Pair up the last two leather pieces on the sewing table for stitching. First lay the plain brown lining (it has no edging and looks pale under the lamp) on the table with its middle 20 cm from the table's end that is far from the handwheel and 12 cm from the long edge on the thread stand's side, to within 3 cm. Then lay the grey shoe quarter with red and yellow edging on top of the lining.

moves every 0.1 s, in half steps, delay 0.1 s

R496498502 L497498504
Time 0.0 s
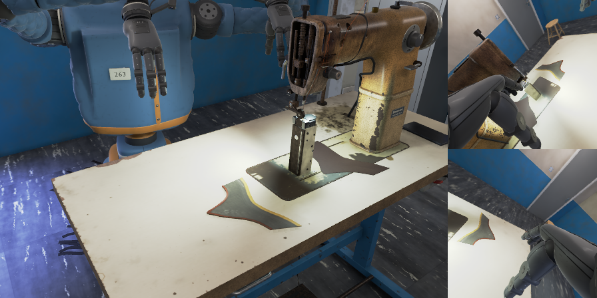C529 R458576453500600500529500404096t517487622i529606624m506607625r482607621e371535469 L534577510500600500471500596096t517513622i529394623m506393625r482393621e561567592

R496496502
R496492502 L499498503
R499488503e503496501 Le498492505
R499484503e502492504 Le497482512
R497482504e500488504 L497498504e496476515
R496482502e500486504 Le497472517
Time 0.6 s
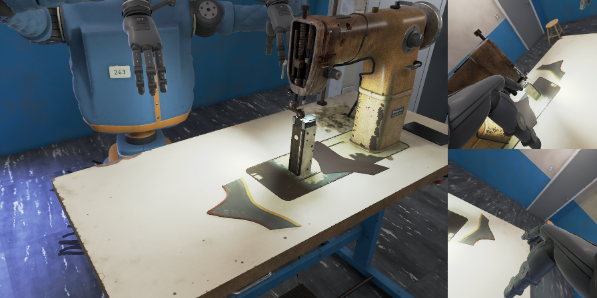C529 R458574453500600500529500404096t517487622i529606624m506607625r482607621e371533470 L535577510500600500470500596096t517513622i529394623m506393625r482393621e561564594

R496474502e501482506 Le494456525
R496472502e501480506 L497500504e490432536
R496468502e502474508 Le488430532
R497468504e500472509 Le493450519
R498470501e502474508 Le497470508
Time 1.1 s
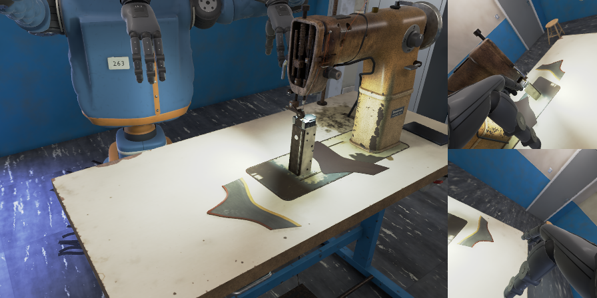C529 R457567454500600500529500404096t517487622i529606623m506607625r482607621e371527472 L534577510500600500470500596096t517513622i529394623m506393625r482393621e559549602

R497464499e500470509 Le498474505
R496464502e500470509 Le500478504
R496462502e501468511 Le502480504
R498462501e501466511 Le501482502
R498464501e502466510 Le500484500
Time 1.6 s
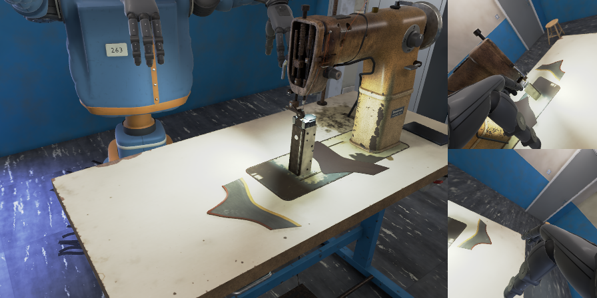C529 R457558454500600500529500404096t517487622i529606623m506607625r482607621e371518474 L534577510500600500471500596096t517513622i529394623m506393625r482393621e558540605

R498462501e502468508 Le500484500
R496462502e502468508 Le500486500
R496464502e502470508 Le500488500
R496468502e502472508 Le501492497
R498468501e502472508 Le501492497
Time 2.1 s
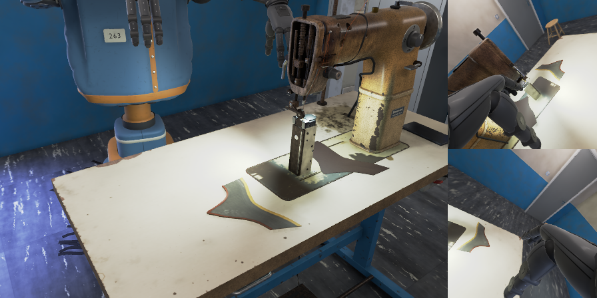C529 R457548453500600500529500404096t517487622i529606623m506607625r482607621e371509477 L534577510500600500471500596096t517513622i529394623m506393625r482393621e558534606

R498470501e503474505 L499496503e499492498
R496472502e503478505 Le499494498
R496476502e502480504 Le502498499
R498480501e502484504 Le499498498
R498482501e502486504
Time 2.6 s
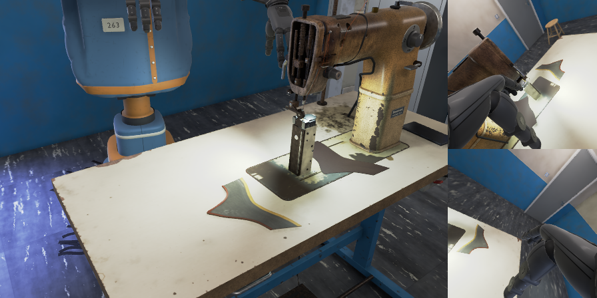C529 R457541453500600500529500404096t517487622i529606623m506607625r482607621e371501479 L534577510500600500471500596096t517513622i529394623m506393625r482393621e558531606

R496488502
R496490502e503496501 L496494502e501502497
hold
hold
L497498504
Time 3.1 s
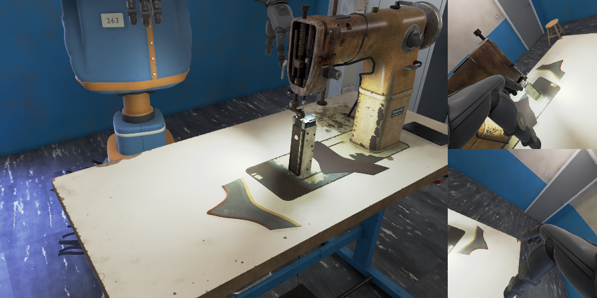C529 R458538453500600500529500404096t517487622i529606623m506607625r482607621e371499479 L534577510500600500471500596096t517513622i529394623m506393625r482393621e558530606

hold
hold
L508514498500496500500t500497501i500503501m500503500r500503500
L520536495500492500500t500492502i499508501m500509500r501509500
L532556492499486498500t500489501i499511501m500512500r501512500
L541570490499482498500t500489501i499512500m500512500r501512500
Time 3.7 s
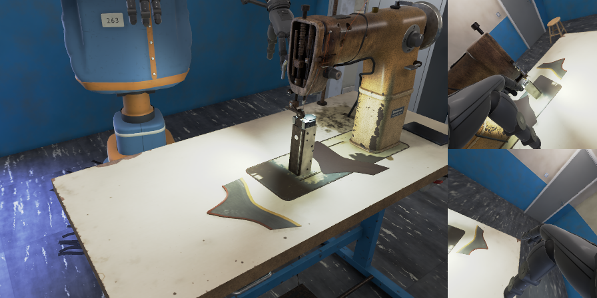C529 R458539453500600500529500404096t517487622i529606623m506607625r482607621e371499479 L537581509499600500468500595096t517510623i529398625m506396625r482397621e558531606

L545580488500480500500t500491500m500506500r501506500
L547582487499480498500t500492501i500504501r501506500
L549584486499480498500t500499500i500502500m500502500r500502500
L549584486499480498500t500499500m500501500r500504500
L549584486499480498500t500488500i499508500m500504500
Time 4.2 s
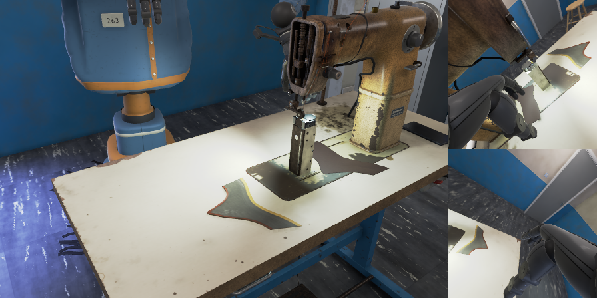C529 R458539453500600500529500404096t517487622i529606623m506607625r482607621e371499479 L550604505500600500451500587072t517496624i528409625m506407625r483409621e556544603

L547582487499480498500t500500499i500501500m500502500
L544574486497484499500t500498500i500502500
L542564487497488499500t500504500i500498500m500502500
L535552490499492498500
L527538492t500501500i500499500
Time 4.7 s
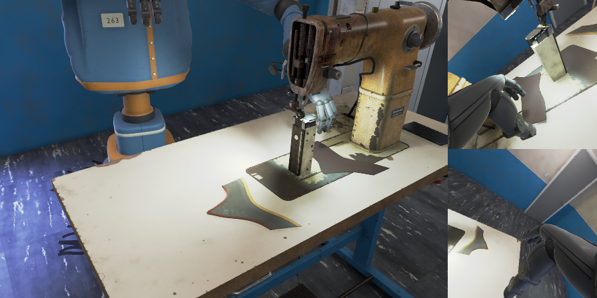C529 R458539453500600500529500404096t517487622i529606623m506607625r482607621e371499479 L563626501500600500437500578066t517494624i527413625m506410625r484412621e552560598

L519522493
L512510497
L504504498
L500500500
hold
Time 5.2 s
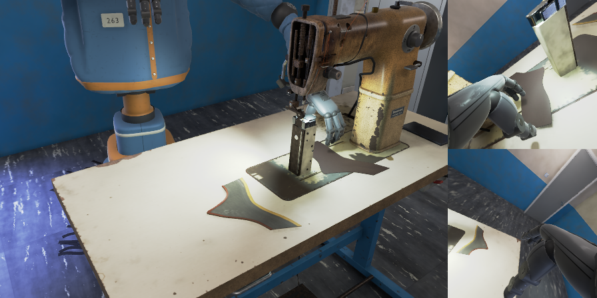C529 R458539453500600500529500404096t517487622i529606623m506607625r482607621e371499479 L568633499500600500436501577066t517495624i527412625m506412625r484412621e550565595

hold
hold
hold
L497494504
hold
L496494502
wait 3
L495506503500498500500
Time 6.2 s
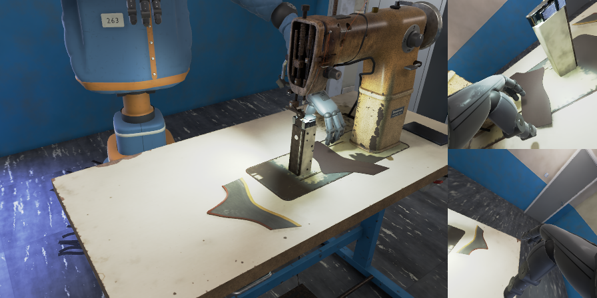C529 R458539453500600500529500404096t517487622i529606623m506607625r482607621e371499479 L568633499501600500436501577066t517495624i527412625m506412625r484412621e550565595

L493518503501496502500
L493526503
L496524502
L496518502
L499510503
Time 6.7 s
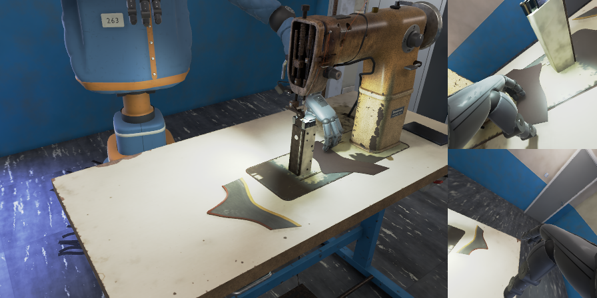C529 R458539453500600500529500404096t517487622i529606623m506607625r482607621e371499479 L567639499500600500435500576066t517495624i527412625m506412625r484412621e548568594

L497506504
hold
L497506504503500501500
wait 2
Lt500497500i500504500m500504501r500504500
Lm500505501r500505500
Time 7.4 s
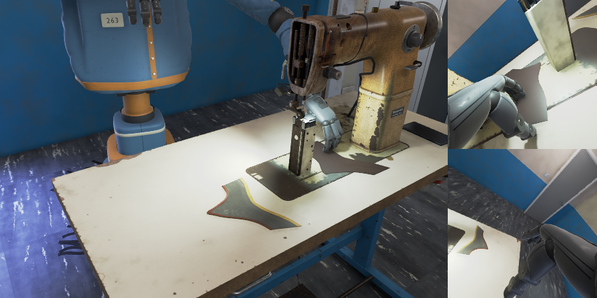C529 R457539453500600500529500404096t517487622i529606623m506607625r482607621e371499479 L568639499500600499435501576065t517495624i527413625m506413624r484412621e548569594

Lt500497500i500504500r500505500
Lt500497500i500505500m500505500r500505500
Lt500497500i500505500m500505500r500505500
Lt500497500m500505500r500505500
L494508505t500497500i500505500m500505500r500505500
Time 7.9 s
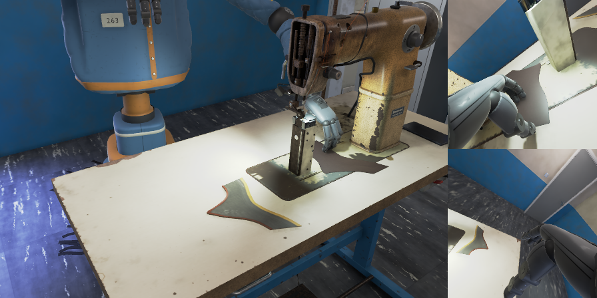C529 R458539453500600500529500404096t517487622i529606623m506607625r482607621e371499479 L568639499501600499435501576055t517490624i527418625m506419624r484420621e548569594

L494510505t500496500i500505500m500505500r500505500
Lm500505500r500505500
L494512507t500496500i500505500m500504500r500505500
Lt500496499i500505500m500504500r500505500
L494514507t500495499m500504500r500505500
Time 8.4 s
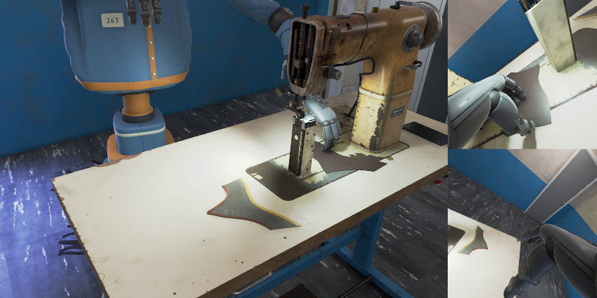C529 R457538453500600500529500404096t517487622i529606623m506607625r482607621e371499479 L568640499501600498435502576047t517486624i526422625m506424624r485427621e548569594

Lt500495500i500505500m500504501r500505500
Lt500496500m500504500r500505500
Lt500496500i500505500m500504500r500505500
Lt500495500i500505500m500505500r500505500
Lr500505500
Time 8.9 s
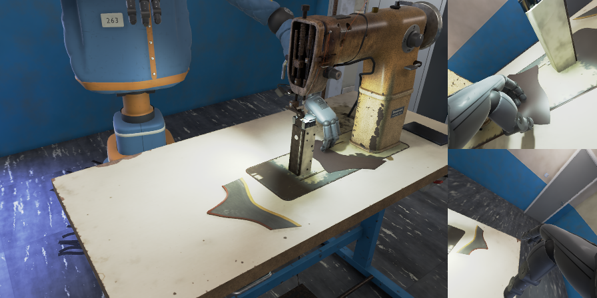C529 R457538453500600500529500404096t517487622i529606623m506607625r482607621e371499479 L568640499501600498435502576037t517480623i526425625m506429624r486434621e548569594

Lt500496500i500505500m500504500r500505500
L493516510t500495500i500505500m500504500r500505500
Lt500495500m500504500r500505500
Lt500495500i500499500m500504500r500505500
Lt500495500i500499500m500504500r500505500
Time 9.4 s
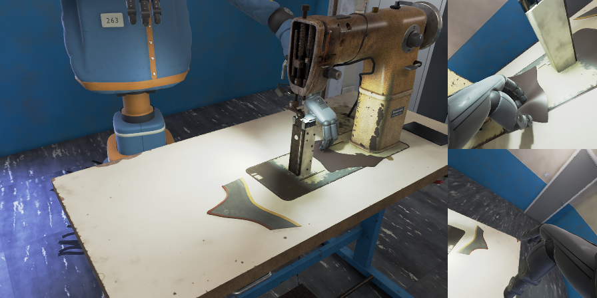C529 R457538453500600500529500404096t517487622i529606623m506607625r482607621e371499479 L568640499501600498435502576027t517475624i526429624m506435624r486442621e548569594

Lt500494499m500504500r501506500
L494514507t500494500r501506500
L494514507t500494500m500499501r501506500
Lt500497500r500505499
Lt501489497i500504499m500503499r499490499
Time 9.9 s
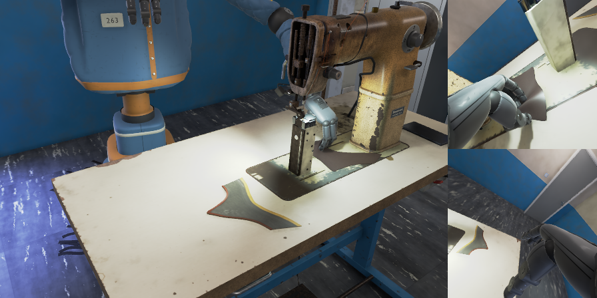C529 R457538453500600500529500404096t517487622i529606623m506607625r482607621e371499479 L568639499500600499435501576023t517472624i526429624m506437624r487450622e548569594

Lt502478492i499511498m500507498
Lt504468487i499517496m500510497
Lt504473489
Lt503478492i500506499m500504499r500500501
Lt502484495i500501500m500503500r500502500
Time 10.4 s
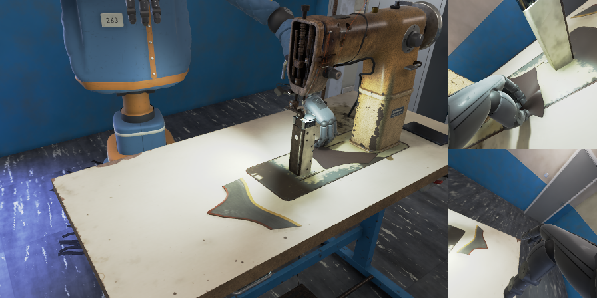C529 R457538453500600500529500404096t517487622i529606623m506607625r482607621e371499479 L567640500500600500435500576005t517464622i525442622m506443622r486439621e548569594

Lt502488497i500498501m500502501
Lt501493499i500496502m500501501r500502500
Lt501495499i500495502m500500501r500502500
Li500497501m500501501r500502500
Lt501493498r500502500
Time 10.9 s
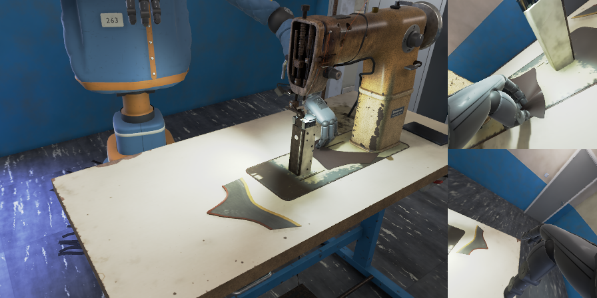C529 R457539453500600500529500404096t517487622i529606623m506607625r482607621e371499479 L567640499500600500435500576008t516466623i525439623m506444624r486442621e548569593

Lm500501500
L492490506500504500500
L477474513500510500500
L462454518500516500500
L446434525499524498500t501496499i500501500
L434422524497530499500t500496499
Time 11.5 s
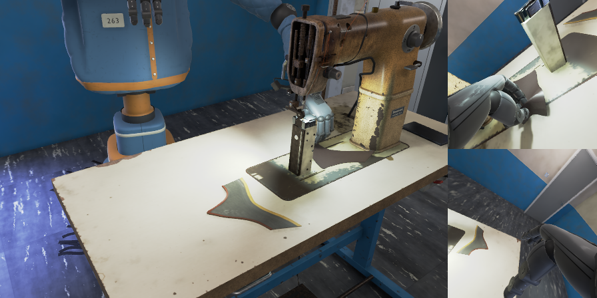C529 R458539453500600500529500404096t517487622i529606623m506607625r482607621e371499479 L563635501500600501441499581003t517460622i525437624m506444624r487444621e550564597

L428420520500532500500t501495499i500502500m500502500
L424422511500532500500t501494498i500503499m500502499
L420422504498532501500t501493498i500504499m500503499r500501500
L418424494496532502500t501492497i500504499m500504499
L416428486496532500500t501491497i500504499
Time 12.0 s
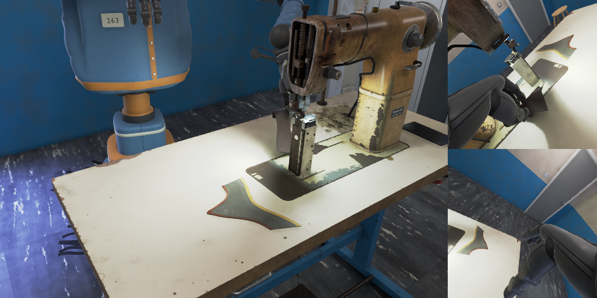C529 R458538453500600500529500404096t517487622i529606623m506607625r482607621e371499479 L544614505501600499467501594001t517459622i525439624m506444624r487444621e555549603

L415432478494530501500t501490496i500505498m500505498
L414438472494530501500t501489496r500501500
L413444465496530500500t501488496i500505499m500505498
L411452460495530498500t501491497i500503500m500505498
L409460456491528500500
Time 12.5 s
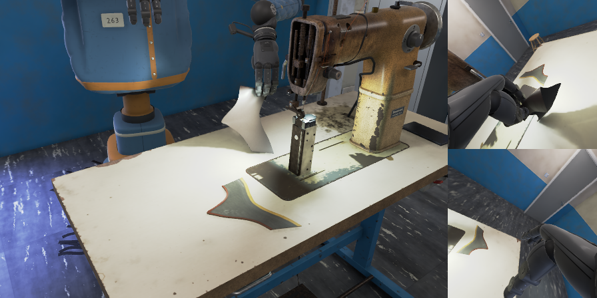C529 R458538453500600500529500404096t517487622i529606623m506607625r482607621e371499479 L521597499500600494496506600000t517458622i525440623m506443625r487445621e555553596

L406468455488522503500t501491497i500504499r500501500
L407476451486518504500m500506498
L409484447485516505500
L410490445485514505500e460542428
L410494445485514505500t501490496
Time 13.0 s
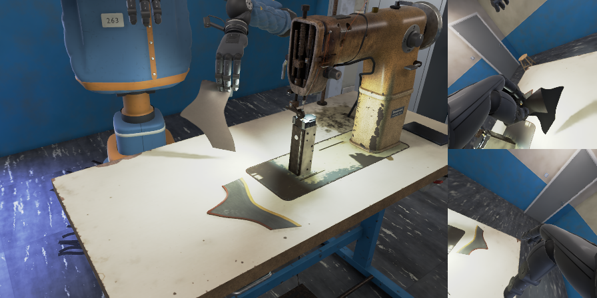C529 R458538453500600500529500404096t517487622i529606623m506607625r482607621e371499479 L495590485496599483516517597000t517459622i525440624m506444625r487446621e547568577

L410496445485514505500t501488495i500505498m500506497
L410498445485514505500t502485494i499507498m500507497
L409498443485514505500t502482492i499509497m500508496
L411498442485514505500t502480491i499510497m500509496
L411498442483514506500t503477489i499511495m500510495
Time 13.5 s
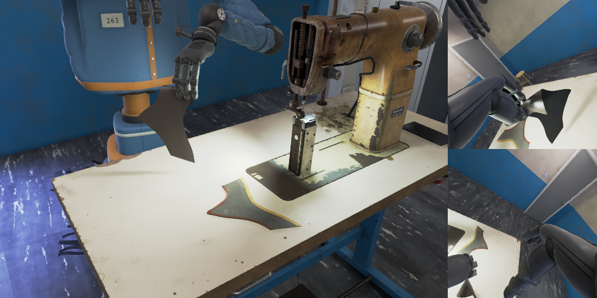C529 R457538453500600500529500404096t517487622i529606623m506607625r482607621e371499479 L471589468488595471528531591000t517458622i525441624m506444625r487446621e532578558

L412500444483514506500t503474487i499513495m500511495
L412500444485514505500
L414498443485514505500
L420498447485512505500r500501500
L428500454486512504500
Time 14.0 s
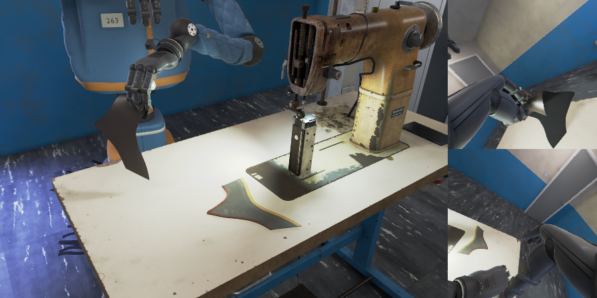C529 R457538453500600500529500404096t517487622i529606623m506607625r482607621e371499479 L446589451479589460538545581000t517458622i525441623m506443625r487446621e515582544

L443498463488510503500
L458498471491506504500m500512495
L475498483495504503500t503477489i499511496m500511495
L489498496t502484493i499507497m500509496
L498498501t501490496i500504499m500507497
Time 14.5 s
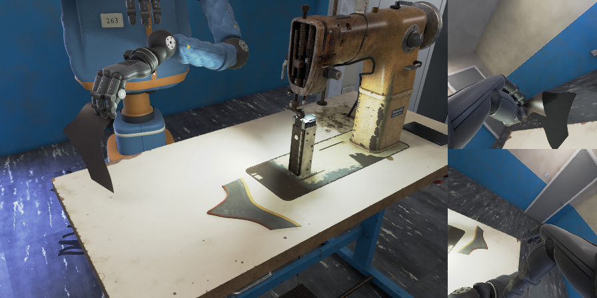C529 R457539453500600500529500404096t517487622i529606623m506607625r482607621e371499479 L431589442473585454543553573000t517458622i525441624m506443625r487447621e504582537

hold
hold
hold
hold
L502498504
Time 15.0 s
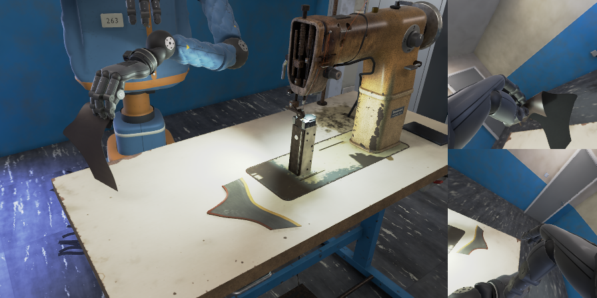C529 R457538453500600500529500404096t517487622i529606623m506607625r482607621e371499479 L431589441473585454543553573000t517459622i525441624m506444625r487447621e504582537

hold
L501498502
hold
hold
hold
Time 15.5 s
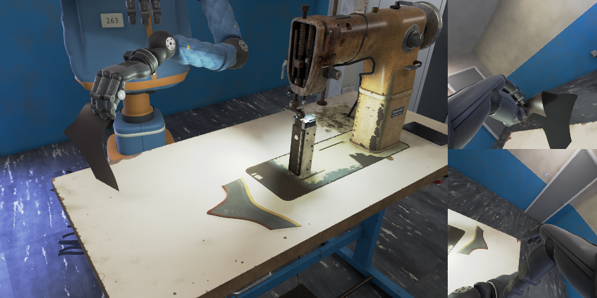C529 R457539453500600500529500404096t517487622i529606623m506607625r482607621e371499479 L431589441473585454543553573000t517459622i525441624m506444625r487447621e504582537

hold
hold
hold
hold
hold
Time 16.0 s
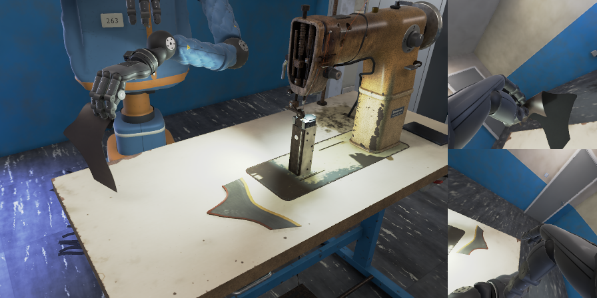C529 R457539453500600500529500404096t517487622i529606623m506607625r482607621e371499479 L431589441473585454543553573000t517459622i525441624m506444625r487447621e504582537

hold
hold
L506512517
L514528531502500499500e521512526
L523544544e529518539
L529554553504500498500
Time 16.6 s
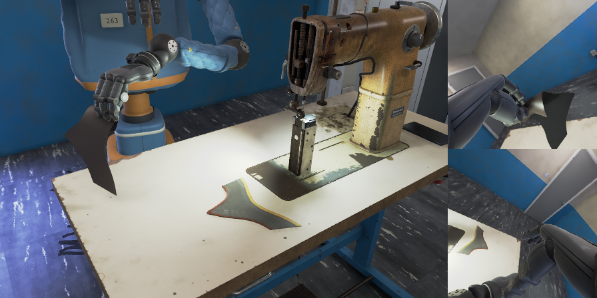C529 R457538453500600500529500404096t517487622i529606623m506607625r482607621e371499479 L433593444473585455543553573000t517459622i525441624m506444625r487447621e507584540

L532562555508500494500
L532562555514500491500
L533564553517500490500
L534566550519500489500
L533566547523500487500
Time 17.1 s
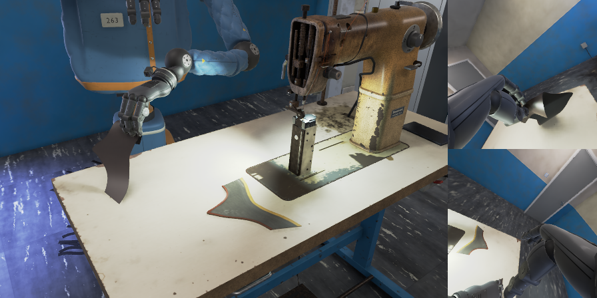C529 R457539453500600500529500404096t517487622i529606623m506607625r482607621e371499479 L442610459478590463546543578000t517459622i525441624m506444625r487447621e515588553

L532566545528500485500
L528566542529500482500
L525566539529500482500
L521558535526500486500t501489496
L517546527521500488500
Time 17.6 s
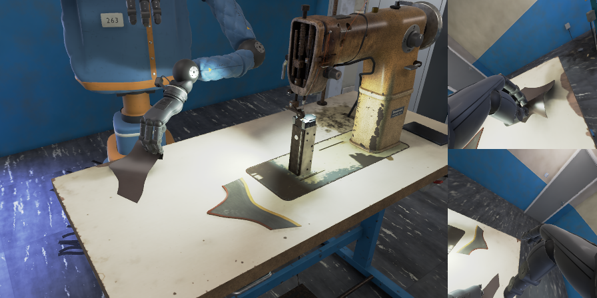C529 R457539453500600500529500404096t517487622i529606623m506607625r482607621e371499479 L451630472492599487550515585000t517459622i525441624m506444625r487447621e519588556

L510530517515502491500
L502516510508502494500
L501510506505500496500
L501508506t501486495i500506498m500508497
Lt502483493i499508497m500509496
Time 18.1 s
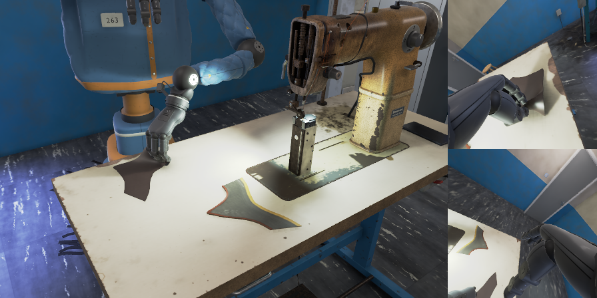C529 R457538453500600500529500404096t517487622i529606623m506607625r482607621e371499479 L454637476500600499551501586000t517458622i525441624m506443626r487447621e519587555

Lt502480492i499509497m500510496
Lt503478490i499511496m500511495
Lt503475488i499512495m500512494
L501506506
L503506512t501489495i500502499m500501498r499490502
L507506519t500519502i502482502m500485500r498476502
L511506524t500538502i503472502m500467499r497465500
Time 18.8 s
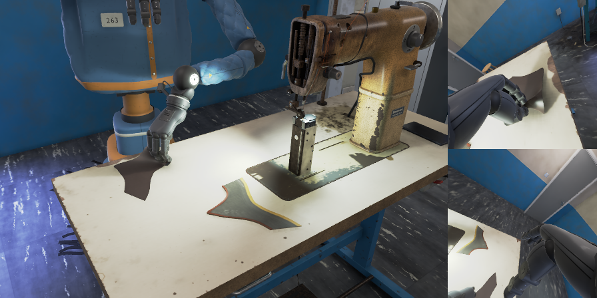C529 R457539453500600500529500404096t517487622i529606623m506607625r482607621e371499479 L455637477500600499551501586000t517457622i525440623m506441626r487442622e519587555

L511502524t500544501i503471501m500469499r498473499
L509496520t500530499i502476498m500478498
L509494520t499513499i501490499m500491499r499491499
L508490516
L505486511i500501500m500499500
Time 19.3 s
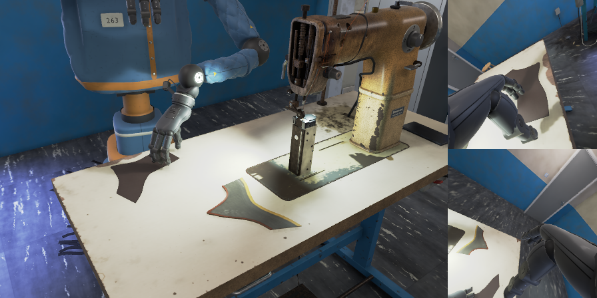C529 R457538453500600500529500404096t517487622i529606623m506607625r482607621e371499479 L458638483500600500551500586077t517500623i528406624m506407625r483409622e523587560

L503476505
L499466503t500499500i500501500
L498462501e510486484
L497464499
L497472499
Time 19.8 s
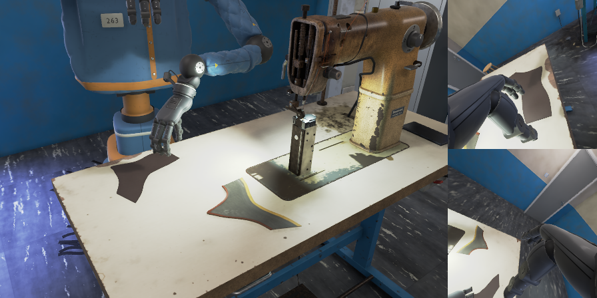C529 R457539453500600500529500404096t517487622i529606623m506607625r482607621e371499479 L459631484500600499551500586076t517499624i528407625m506407625r483407621e526585560

L497480499
hold
L498496501
hold
hold
hold
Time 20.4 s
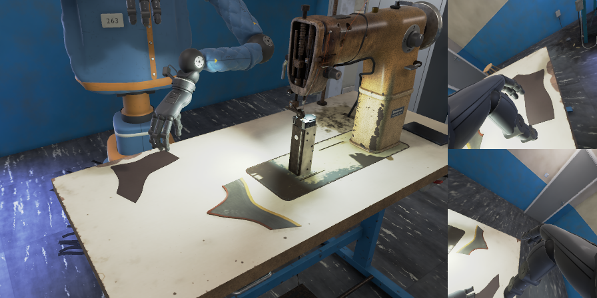C529 R457538453500600500529500404096t517487622i529606623m506607625r482607621e371499479 L458628483500600500551500586076t517499624i528407625m506407625r483407621e526584558

hold
hold
L496498502
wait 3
L516498488500490500500
L533498471500478500500
L546500461500472500500
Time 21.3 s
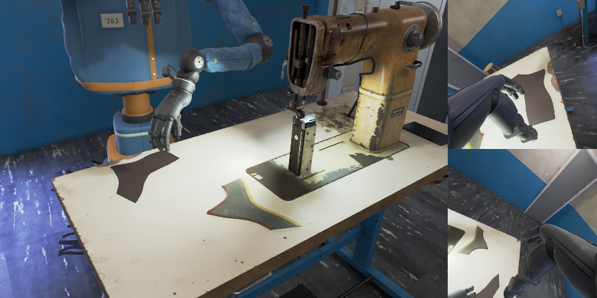C529 R457538453500600500529500404096t517487622i529606623m506607625r482607621e371499479 L459628482500600500548500588076t517499624i528407625m506407625r483407621e526584558

L551500454500468500500
L555498452500464500500
L557496451500464500500
L557498451497466499500
L557498451497466499500
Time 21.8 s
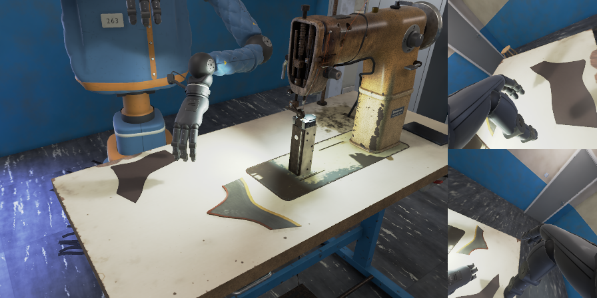C529 R457539453500600500529500404096t517487622i529606623m506607625r482607621e371499479 L474628469500600501519500598076t517499624i528407625m506407625r483407621e525584556

L557498451500464500500
L557498451500464500500
L555500452499466498500
L555502452499466498500
L554506455499468498500e482486466
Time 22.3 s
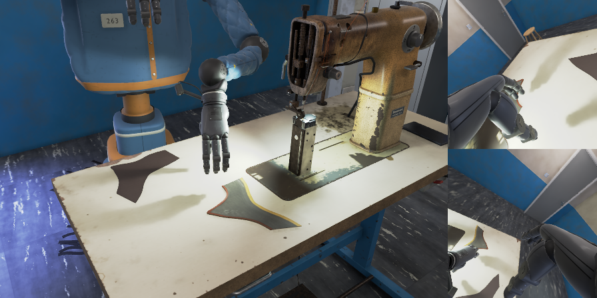C529 R457539453500600500529500404096t517487622i529606623m506607625r482607621e371499479 L490629455500600500486500599076t517499624i528407625m506407625r483407621e521583551

L551516458499474498500
L543522465497484499500
L533524471
L520518482
L510510493
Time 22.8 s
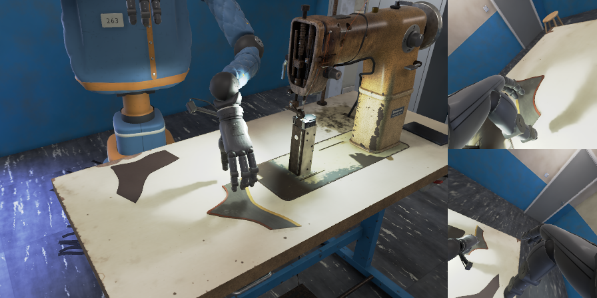C529 R457539453500600500529500404096t517487622i529606623m506607625r482607621e371499479 L503634444500600500466500594076t517499624i528407625m506407625r483407621e516581543

L504504498
L502500499
hold
hold
hold
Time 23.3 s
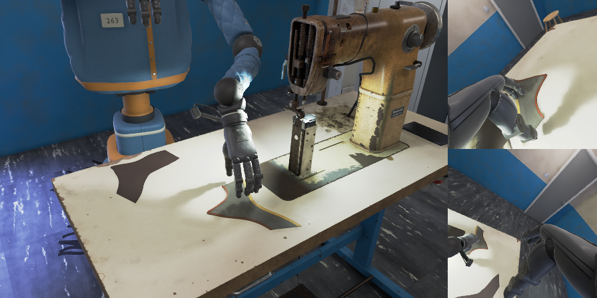C529 R457539453500600500529500404096t517487622i529606623m506607625r482607621e371499479 L505636442500600499467501594076t517499624i528407625m506407625r483407621e515580542

L497502504
L495508504500502500500
L495512504
L497512504
L496512502
L498508501
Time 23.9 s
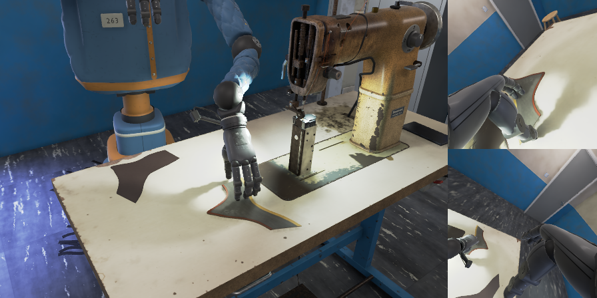C529 R457539453500600500529500404096t517487622i529606623m506607625r482607621e371499479 L504639443500600499468501595076t517499624i528407625m506407625r483407621e515581542

L499508503
hold
L498508505
hold
hold
Lt500496500i499505500m500506501r500504500
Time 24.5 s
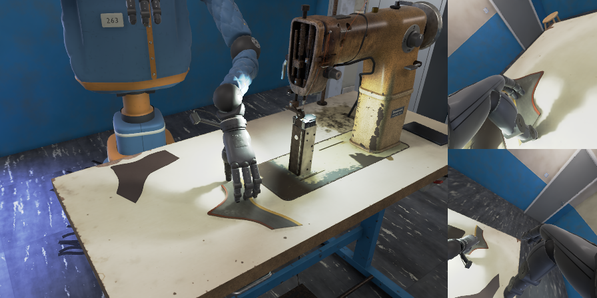C529 R457538453500600500529500404096t517487622i529606623m506607625r482607621e371499479 L504640442501600498468502595075t517499624i528408625m506408624r483407621e514582542

hold
Lt500495500i499506500r500504500
L497508508503500501500t500495500i499506500m500505500r500504500
L497508508i499506500m500505500r500504500
Lt500495500i499505500m500505500r500504500
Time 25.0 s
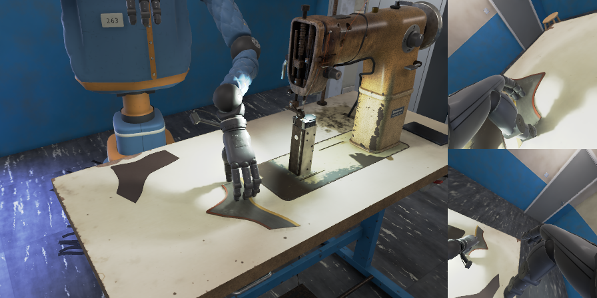C529 R457539453500600500529500404096t517487622i529606623m506607625r482607621e371499479 L504640442501600498468502595066t516495624i527414625m506411624r484412621e514582542

L498510505i499505500m500505501r500505500
Lt500495500i499505500m500505501r500505500
L499510507i499505500r500505500
Lt501495500i500505500m500505500r500505500
Lt501495500i500505500m500505500r500505500
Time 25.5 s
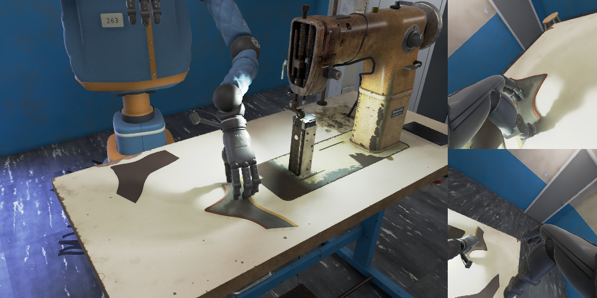C529 R457538453500600500529500404096t517487622i529606623m506607625r482607621e371499479 L504640442500600498468502595059t516493623i527419625m506415624r484419621e514581542

Lt501494500i500505500r500505500
Li500505500m500505500r500505500
Lt500494500i500505500r500505500
Lt500494500i500505500m500504500r500506500
Li500505500m500504500r500506500
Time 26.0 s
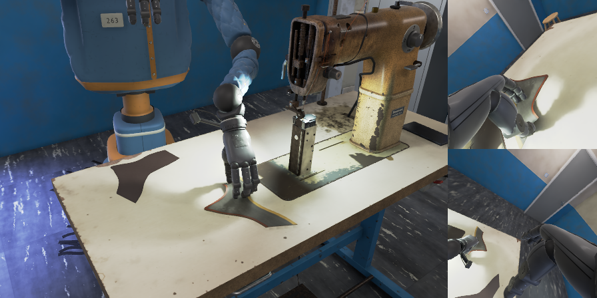C529 R457538453500600500529500404096t517487622i529606623m506607625r482607621e371499479 L504640442500600498468502595051t517489623i526423625m506420624r485427621e514582542

Lt500494500i500505500m500504501r500506500
Li500505500m500504501r501506500
L499512507t500494500i499505500m500504500r501506500
Lt500495500i499506500m500505500r501506500
Lt500494500i499506500m500505500r501506500
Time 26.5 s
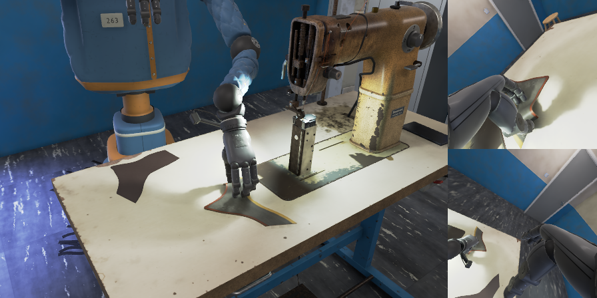C529 R457538453500600500529500404096t517487622i529606623m506607625r482607621e371499479 L504640442500600497468503595043t516485624i526427625m506424624r486436621e514581542

Li499506500m500505500r501506500
Lt501494500i499507499m500505500r501506500
Lt501494500i499507499m500505500r501506499
L498512510t501494500i499507499m500505500r501507499
L500510509t500493500m500504500r501506499
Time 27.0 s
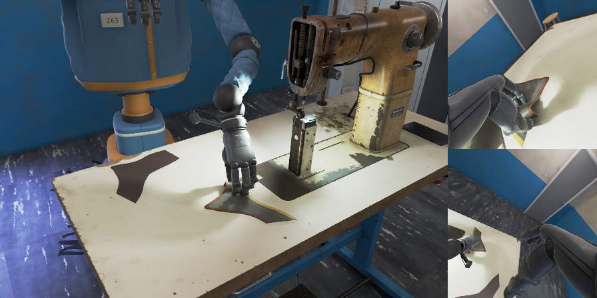C529 R457538453500600500529500404096t517487622i529606623m506607625r482607621e371499479 L504640442500600498468502595032t516481624i525434625m506430624r487444621e514581542

Lt500493500i500505500m500504500r500505500
L499512507t500492499i500505500m500504500r500505500
Lt500491499i500505500m500504500r500505500
Lt501492499i499506499m500504500
Lt501493500i500501500m500504501
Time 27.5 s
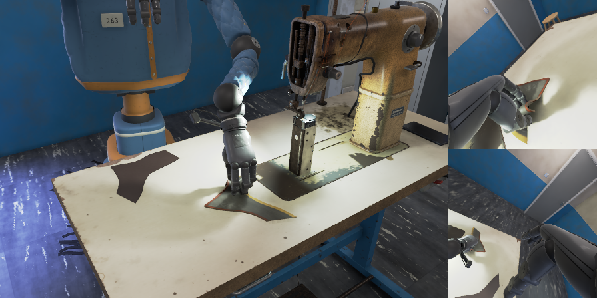C529 R457538453500600500529500404096t517487622i529606623m506607625r482607621e371499479 L504639442500600498468502595020t516474624i525439625m506436624r487451622e514581542

Lt500494500m500504500
L500514509t500494500m500505500
Lt500492500m500505500
Lt500492499m500505500
Lt500491499m500505500
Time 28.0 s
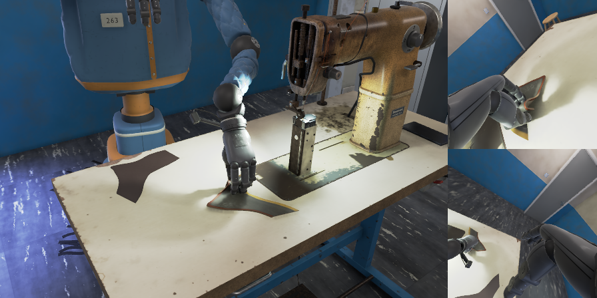C529 R457538453500600500529500404096t517487622i529606623m506607625r482607621e371499479 L504639442500600498468502595013t517469625i525440625m506441625r487452621e514581542

Lt500491499m500505500
L500514509t500492499m500505500
Lm500499500
L500512509t502486495i499507498m500503498r500496500
Lt503475490i499514495m500507497
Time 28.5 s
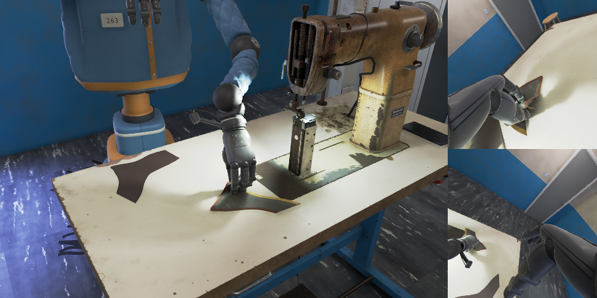C529 R457538453500600500529500404096t517487622i529606623m506607625r482607621e371499479 L504639442500600498468502595005t516464624i525440625m506444624r487452621e514581542

Lt505467484i498519492m500510495r500497500
Lm500510496
Lt505471486
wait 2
L496478506497504499500
L493456510493510499500
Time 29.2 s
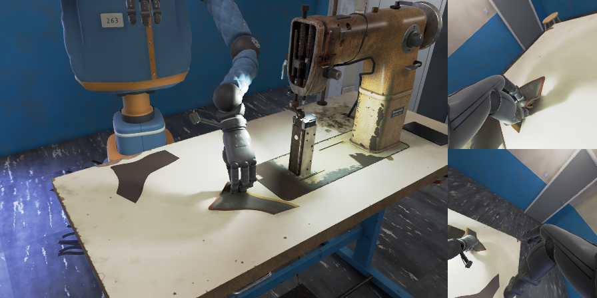C529 R457538453500600500529500404096t517487622i529606623m506607625r482607621e371499479 L504639442500600498468502595000t516459623i524442624m506444624r487449621e514581542

L492430511486518498500
L487410510480522496500
L484396508479524497500
L481396507479524497500
L471400509478526495500e535478514
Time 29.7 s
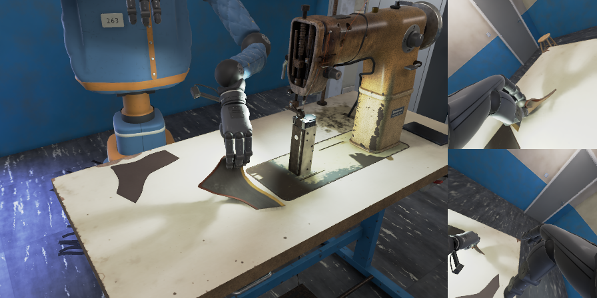C529 R457538453500600500529500404096t517487622i529606623m506607625r482607621e371499479 L502620443502599483484517597000t516459623i524443624m506443625r487449621e523580549

L459408510479526497500e529480511
L440428513483528501500e517486503
L425452515486532504500
L416474515488532503500
L412488515489532505500
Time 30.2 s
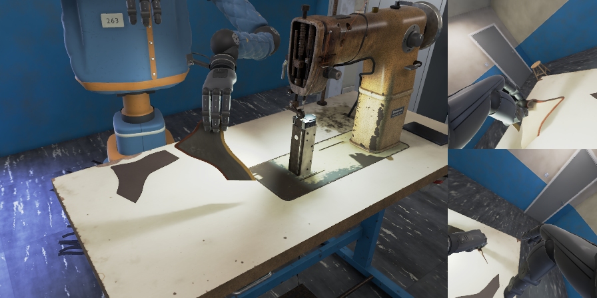C529 R457538453500600500529500404096t517487622i529606623m506607625r482607621e371499479 L488599445495594466510534593000t516459623i524443624m506443625r487449621e530576552

L410498515489534505500
L413502516489534505500
L411502517489534505500
L410500515489534505500
L412500515489534505500
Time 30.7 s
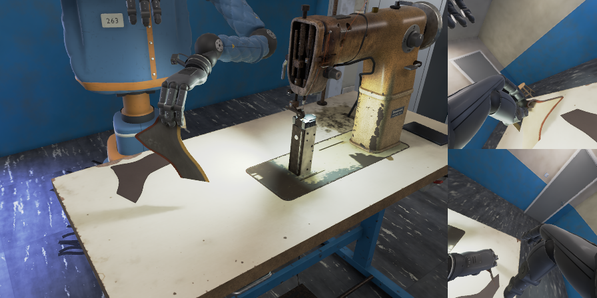C529 R457538453500600500529500404096t517487622i529606623m506607625r482607621e371499479 L464598449480589460537545582000t516459623i524443624m506443625r487449621e527578550

L412500515490534507500
L416498515490530507500e489482467
L426500512491528504500e489478467
L442500512493522503500e489480472
L458498509495516503500e493482477
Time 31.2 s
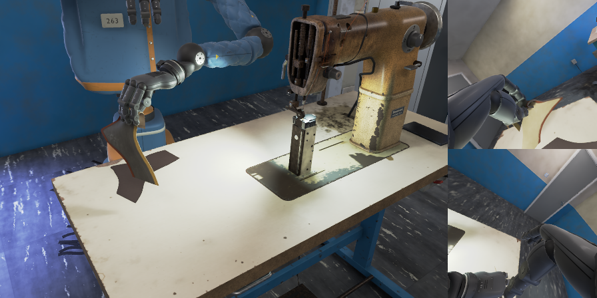C529 R457538453500600500529500404096t517487622i529606623m506607625r482607621e371499479 L440598453463584460556554563000t516458623i524443624m506443625r487449621e523575543

L477498507
hold
R499496503
L499496503
hold
hold
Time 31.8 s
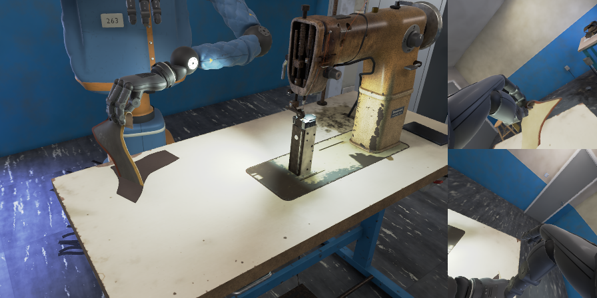C529 R457538453500600500529500404096t517487622i529606624m506607625r482607621e371499479 L434598454460583461560556557000t516458623i524443624m506443625r487449621e522574541

L489512501500510500500
L484526499501520497500e502450462
L489532494503518496500e493462466
L488542499503510496500e482500484
L492550511504506494500e481516498
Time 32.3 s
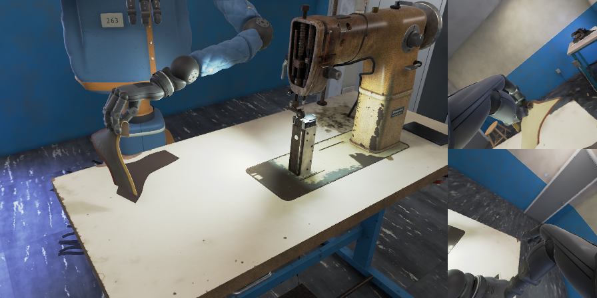C529 R457538453500600500529500404096t517487622i529606623m506607625r482607621e371499479 L432605453457584467567554551000t516458623i524443624m506443625r487449621e522567535

L501546530511502486500e499498498
L512538541517500479500
L518538543518500476500
L517542541518500476500
L517546536516500477500
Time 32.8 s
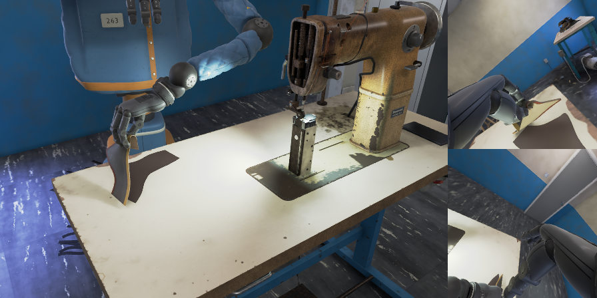C529 R457538453500600500529500404096t517487622i529606623m506607625r482607621e371499479 L435618461471593479575536555000t516458623i524443624m506443625r487449621e522567535

L519548531516500477500
L517550527518500476500
L516552521518500478500
L517550512518500476500
L516544506515500480500
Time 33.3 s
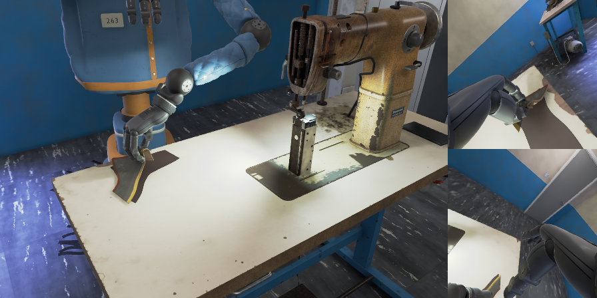C529 R457538453500600500529500404096t517487622i529606623m506607625r482607621e371499479 L441633469492600495580510559000t516458623i524443624m506443625r487449621e520568535

L512522497508500489500
L510506493
L506500493499500498500
L503500496
hold
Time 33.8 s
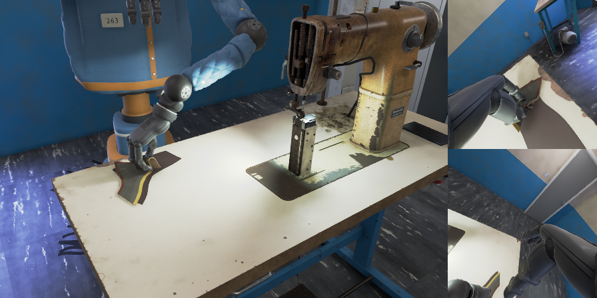C529 R457538453500600500529500404096t517487622i529606623m506607625r482607621e371499479 L444638467500600500580501559000t516458623i524443624m506444625r487449621e517568532

hold
L509498515500492500500
L518498529500482500500t503482492i499508497m500504498r499494501
L522500534500478500500t501510501i501487502m500484501r498476503e531506528
L522498534500478500500t500537502i503471502m500470501r497465501
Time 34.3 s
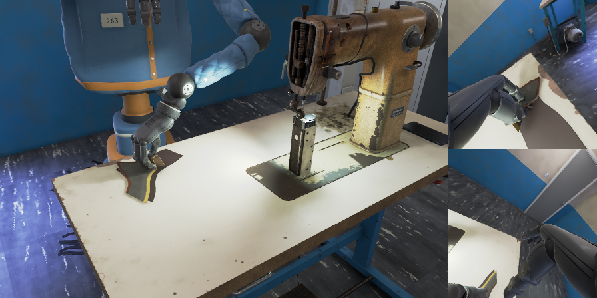C529 R457538453500600500529500404096t517487622i529606623m506607625r482607621e371499479 L447638471500600499575501566000t516458623i524443624m506443625r487446622e520568535

L521498535502478499500t501542501i503466501m500466500r497465499
L520496533500478500500t501543497i503467498m500472498
L514492526500482500500t500522497i502481497m500484498r499488498
L511486519500488500500t500507499i501494499m500494499r499494499
L505474511t500498501i500502500
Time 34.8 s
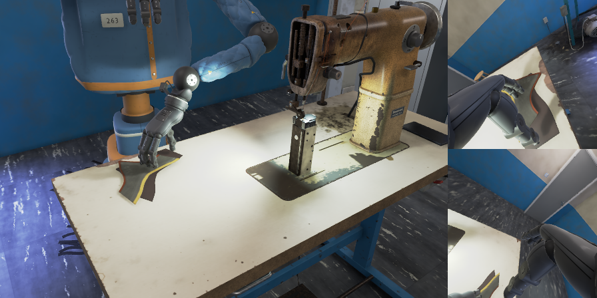C529 R457538453500600500529500404096t517487622i529606623m506607625r482607621e371499479 L452637479499600500561500579088t517507623i528401624m506403624r483406622e527572544

L500462504t500496501m500501500
L495444498
L490428493
L484416490
L479412488e497460464
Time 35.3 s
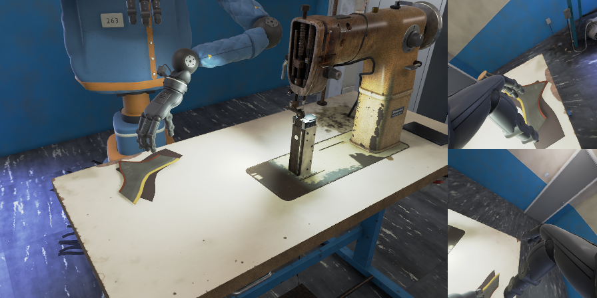C529 R457538453500600500529500404096t517487622i529606623m506607625r482607621e371499479 L452623478499600499560501580083t517503624i528404624m506404624r483404621e530568543

L475416485e491460462
L473428484
L479446488
L485464492
L491478495
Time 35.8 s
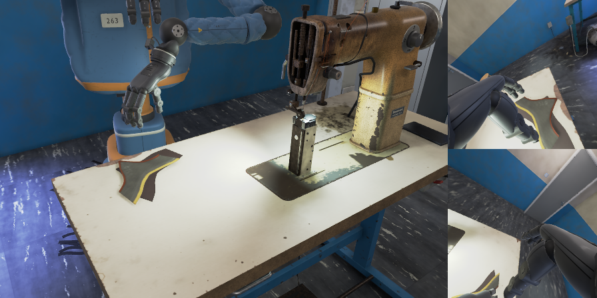C529 R457538453500600500529500404096t517487622i529606623m506607625r482607621e371499479 L446605474500600500560501580083t517503624i528404624m506404624r483404621e528559535

L496488500
L498494501
hold
hold
L497520495500494500500
L497544488500488500500
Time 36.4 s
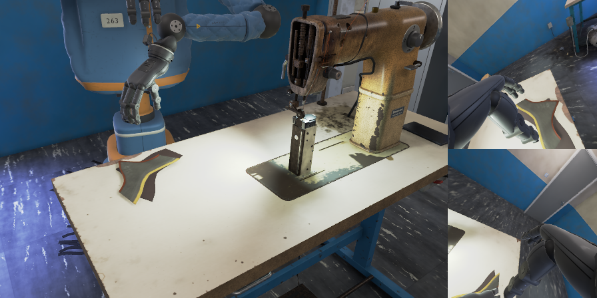C529 R457538453500600500529500404096t517487622i529606623m506607625r482607621e371499479 L445603474500600500560501580083t517503624i528404624m506404624r483404621e527558533

L494568483498484501500
L493584477497480499500
L493590477497480499500
L494588478498482501500e465542505
L498576486498488501500
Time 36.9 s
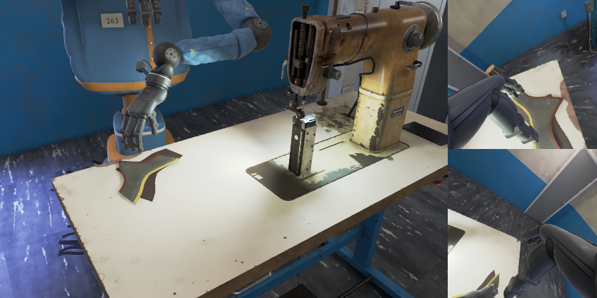C529 R457538453500600500529500404096t517487622i529606623m506607625r482607621e371499479 L444622468500600499547501588083t517503624i528404624m506404624r483404621e520569535

L498560492
L498542496
L500528500
L498512501
L499502503
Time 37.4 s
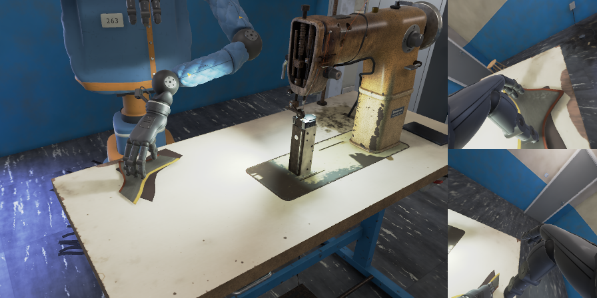C529 R457538453500600500529500404096t517487622i529606623m506607625r482607621e371499479 L444638465499600498542502591083t517503624i528404624m506404624r483404621e514575536

L499498503
hold
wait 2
L499500503
hold
hold
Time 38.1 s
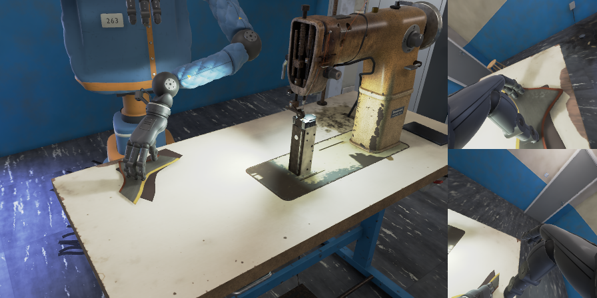C529 R457538453500600500529500404096t517487622i529606623m506607625r482607621e371499479 L443639465499600498542502591083t517503624i528404624m506404624r483404621e514576537

L498500501
hold
hold
hold
L496498495
L486500484
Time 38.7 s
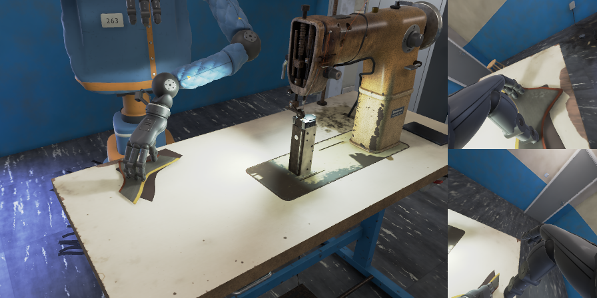C529 R457538453500600500529500404096t517487622i529606623m506607625r482607621e371499479 L443639465499600498542502591083t517503624i528404624m506404624r483404621e514576536

L481500478t500499500
L483500482
L488500488
hold
hold
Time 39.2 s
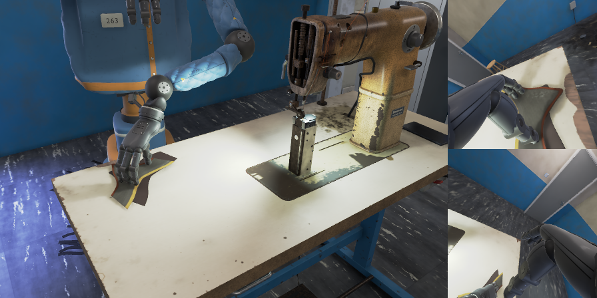C529 R457538453500600500529500404096t517487622i529606623m506607625r482607621e371499479 L439639460499600499542502591083t517503623i528404624m506404624r483404621e508576533

Lt500498500
hold
L501488502
L501472502
L501448502
L499424503t500501500
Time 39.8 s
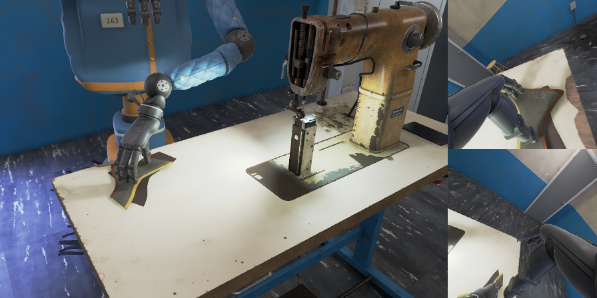C529 R457539453500600500529500404096t517487622i529606623m506607625r482607621e371499479 L439637460500600498542502591082t517502623i528404624m506404624r483404621e509575533

L498410501
L500404500
L501414502e515458480
L499434503
L499456503
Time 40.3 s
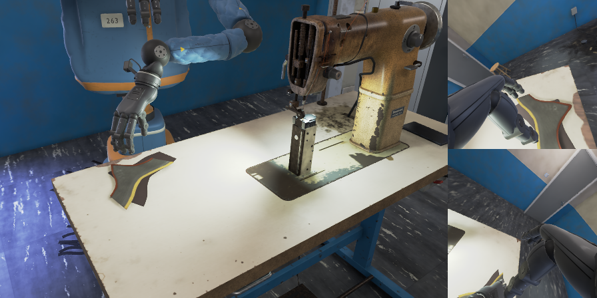C529 R457538453500600500529500404096t517487622i529606623m506607625r482607621e371499479 L440614460499600498542502591083t517503623i528404624m506404624r483404621e514566529

L499476503
L498488501
hold
hold
hold
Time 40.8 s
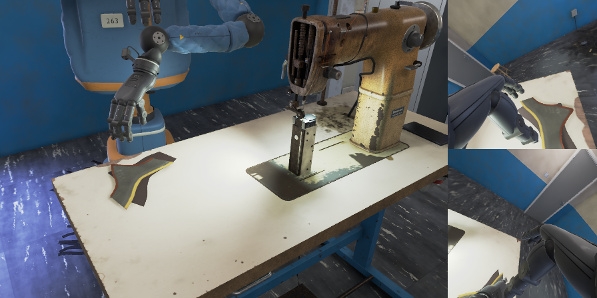C529 R457538453500600500529500404096t517487622i529606623m506607625r482607621e371499479 L439608460499600498542502591083t517503623i528404624m506404624r483404621e515563528

hold
hold
hold
hold
hold
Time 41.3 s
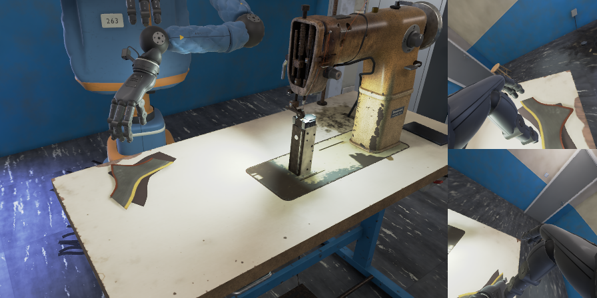C529 R457538453500600500529500404096t517487622i529606623m506607625r482607621e371499479 L439608460499600498542502591083t517503623i528404624m506404624r483404621e515563528

hold
hold
hold
hold
hold
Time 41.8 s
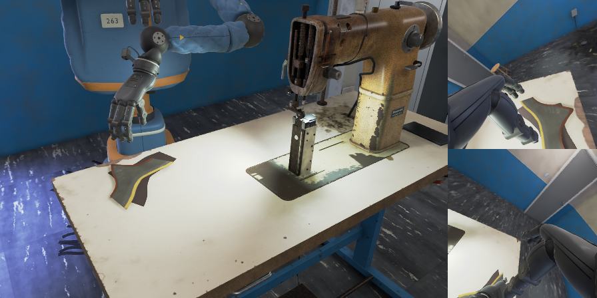C529 R457538453500600500529500404096t517487622i529606623m506607625r482607621e371499479 L439608460499600498542502591083t517503623i528404624m506404624r483404621e515563528

done
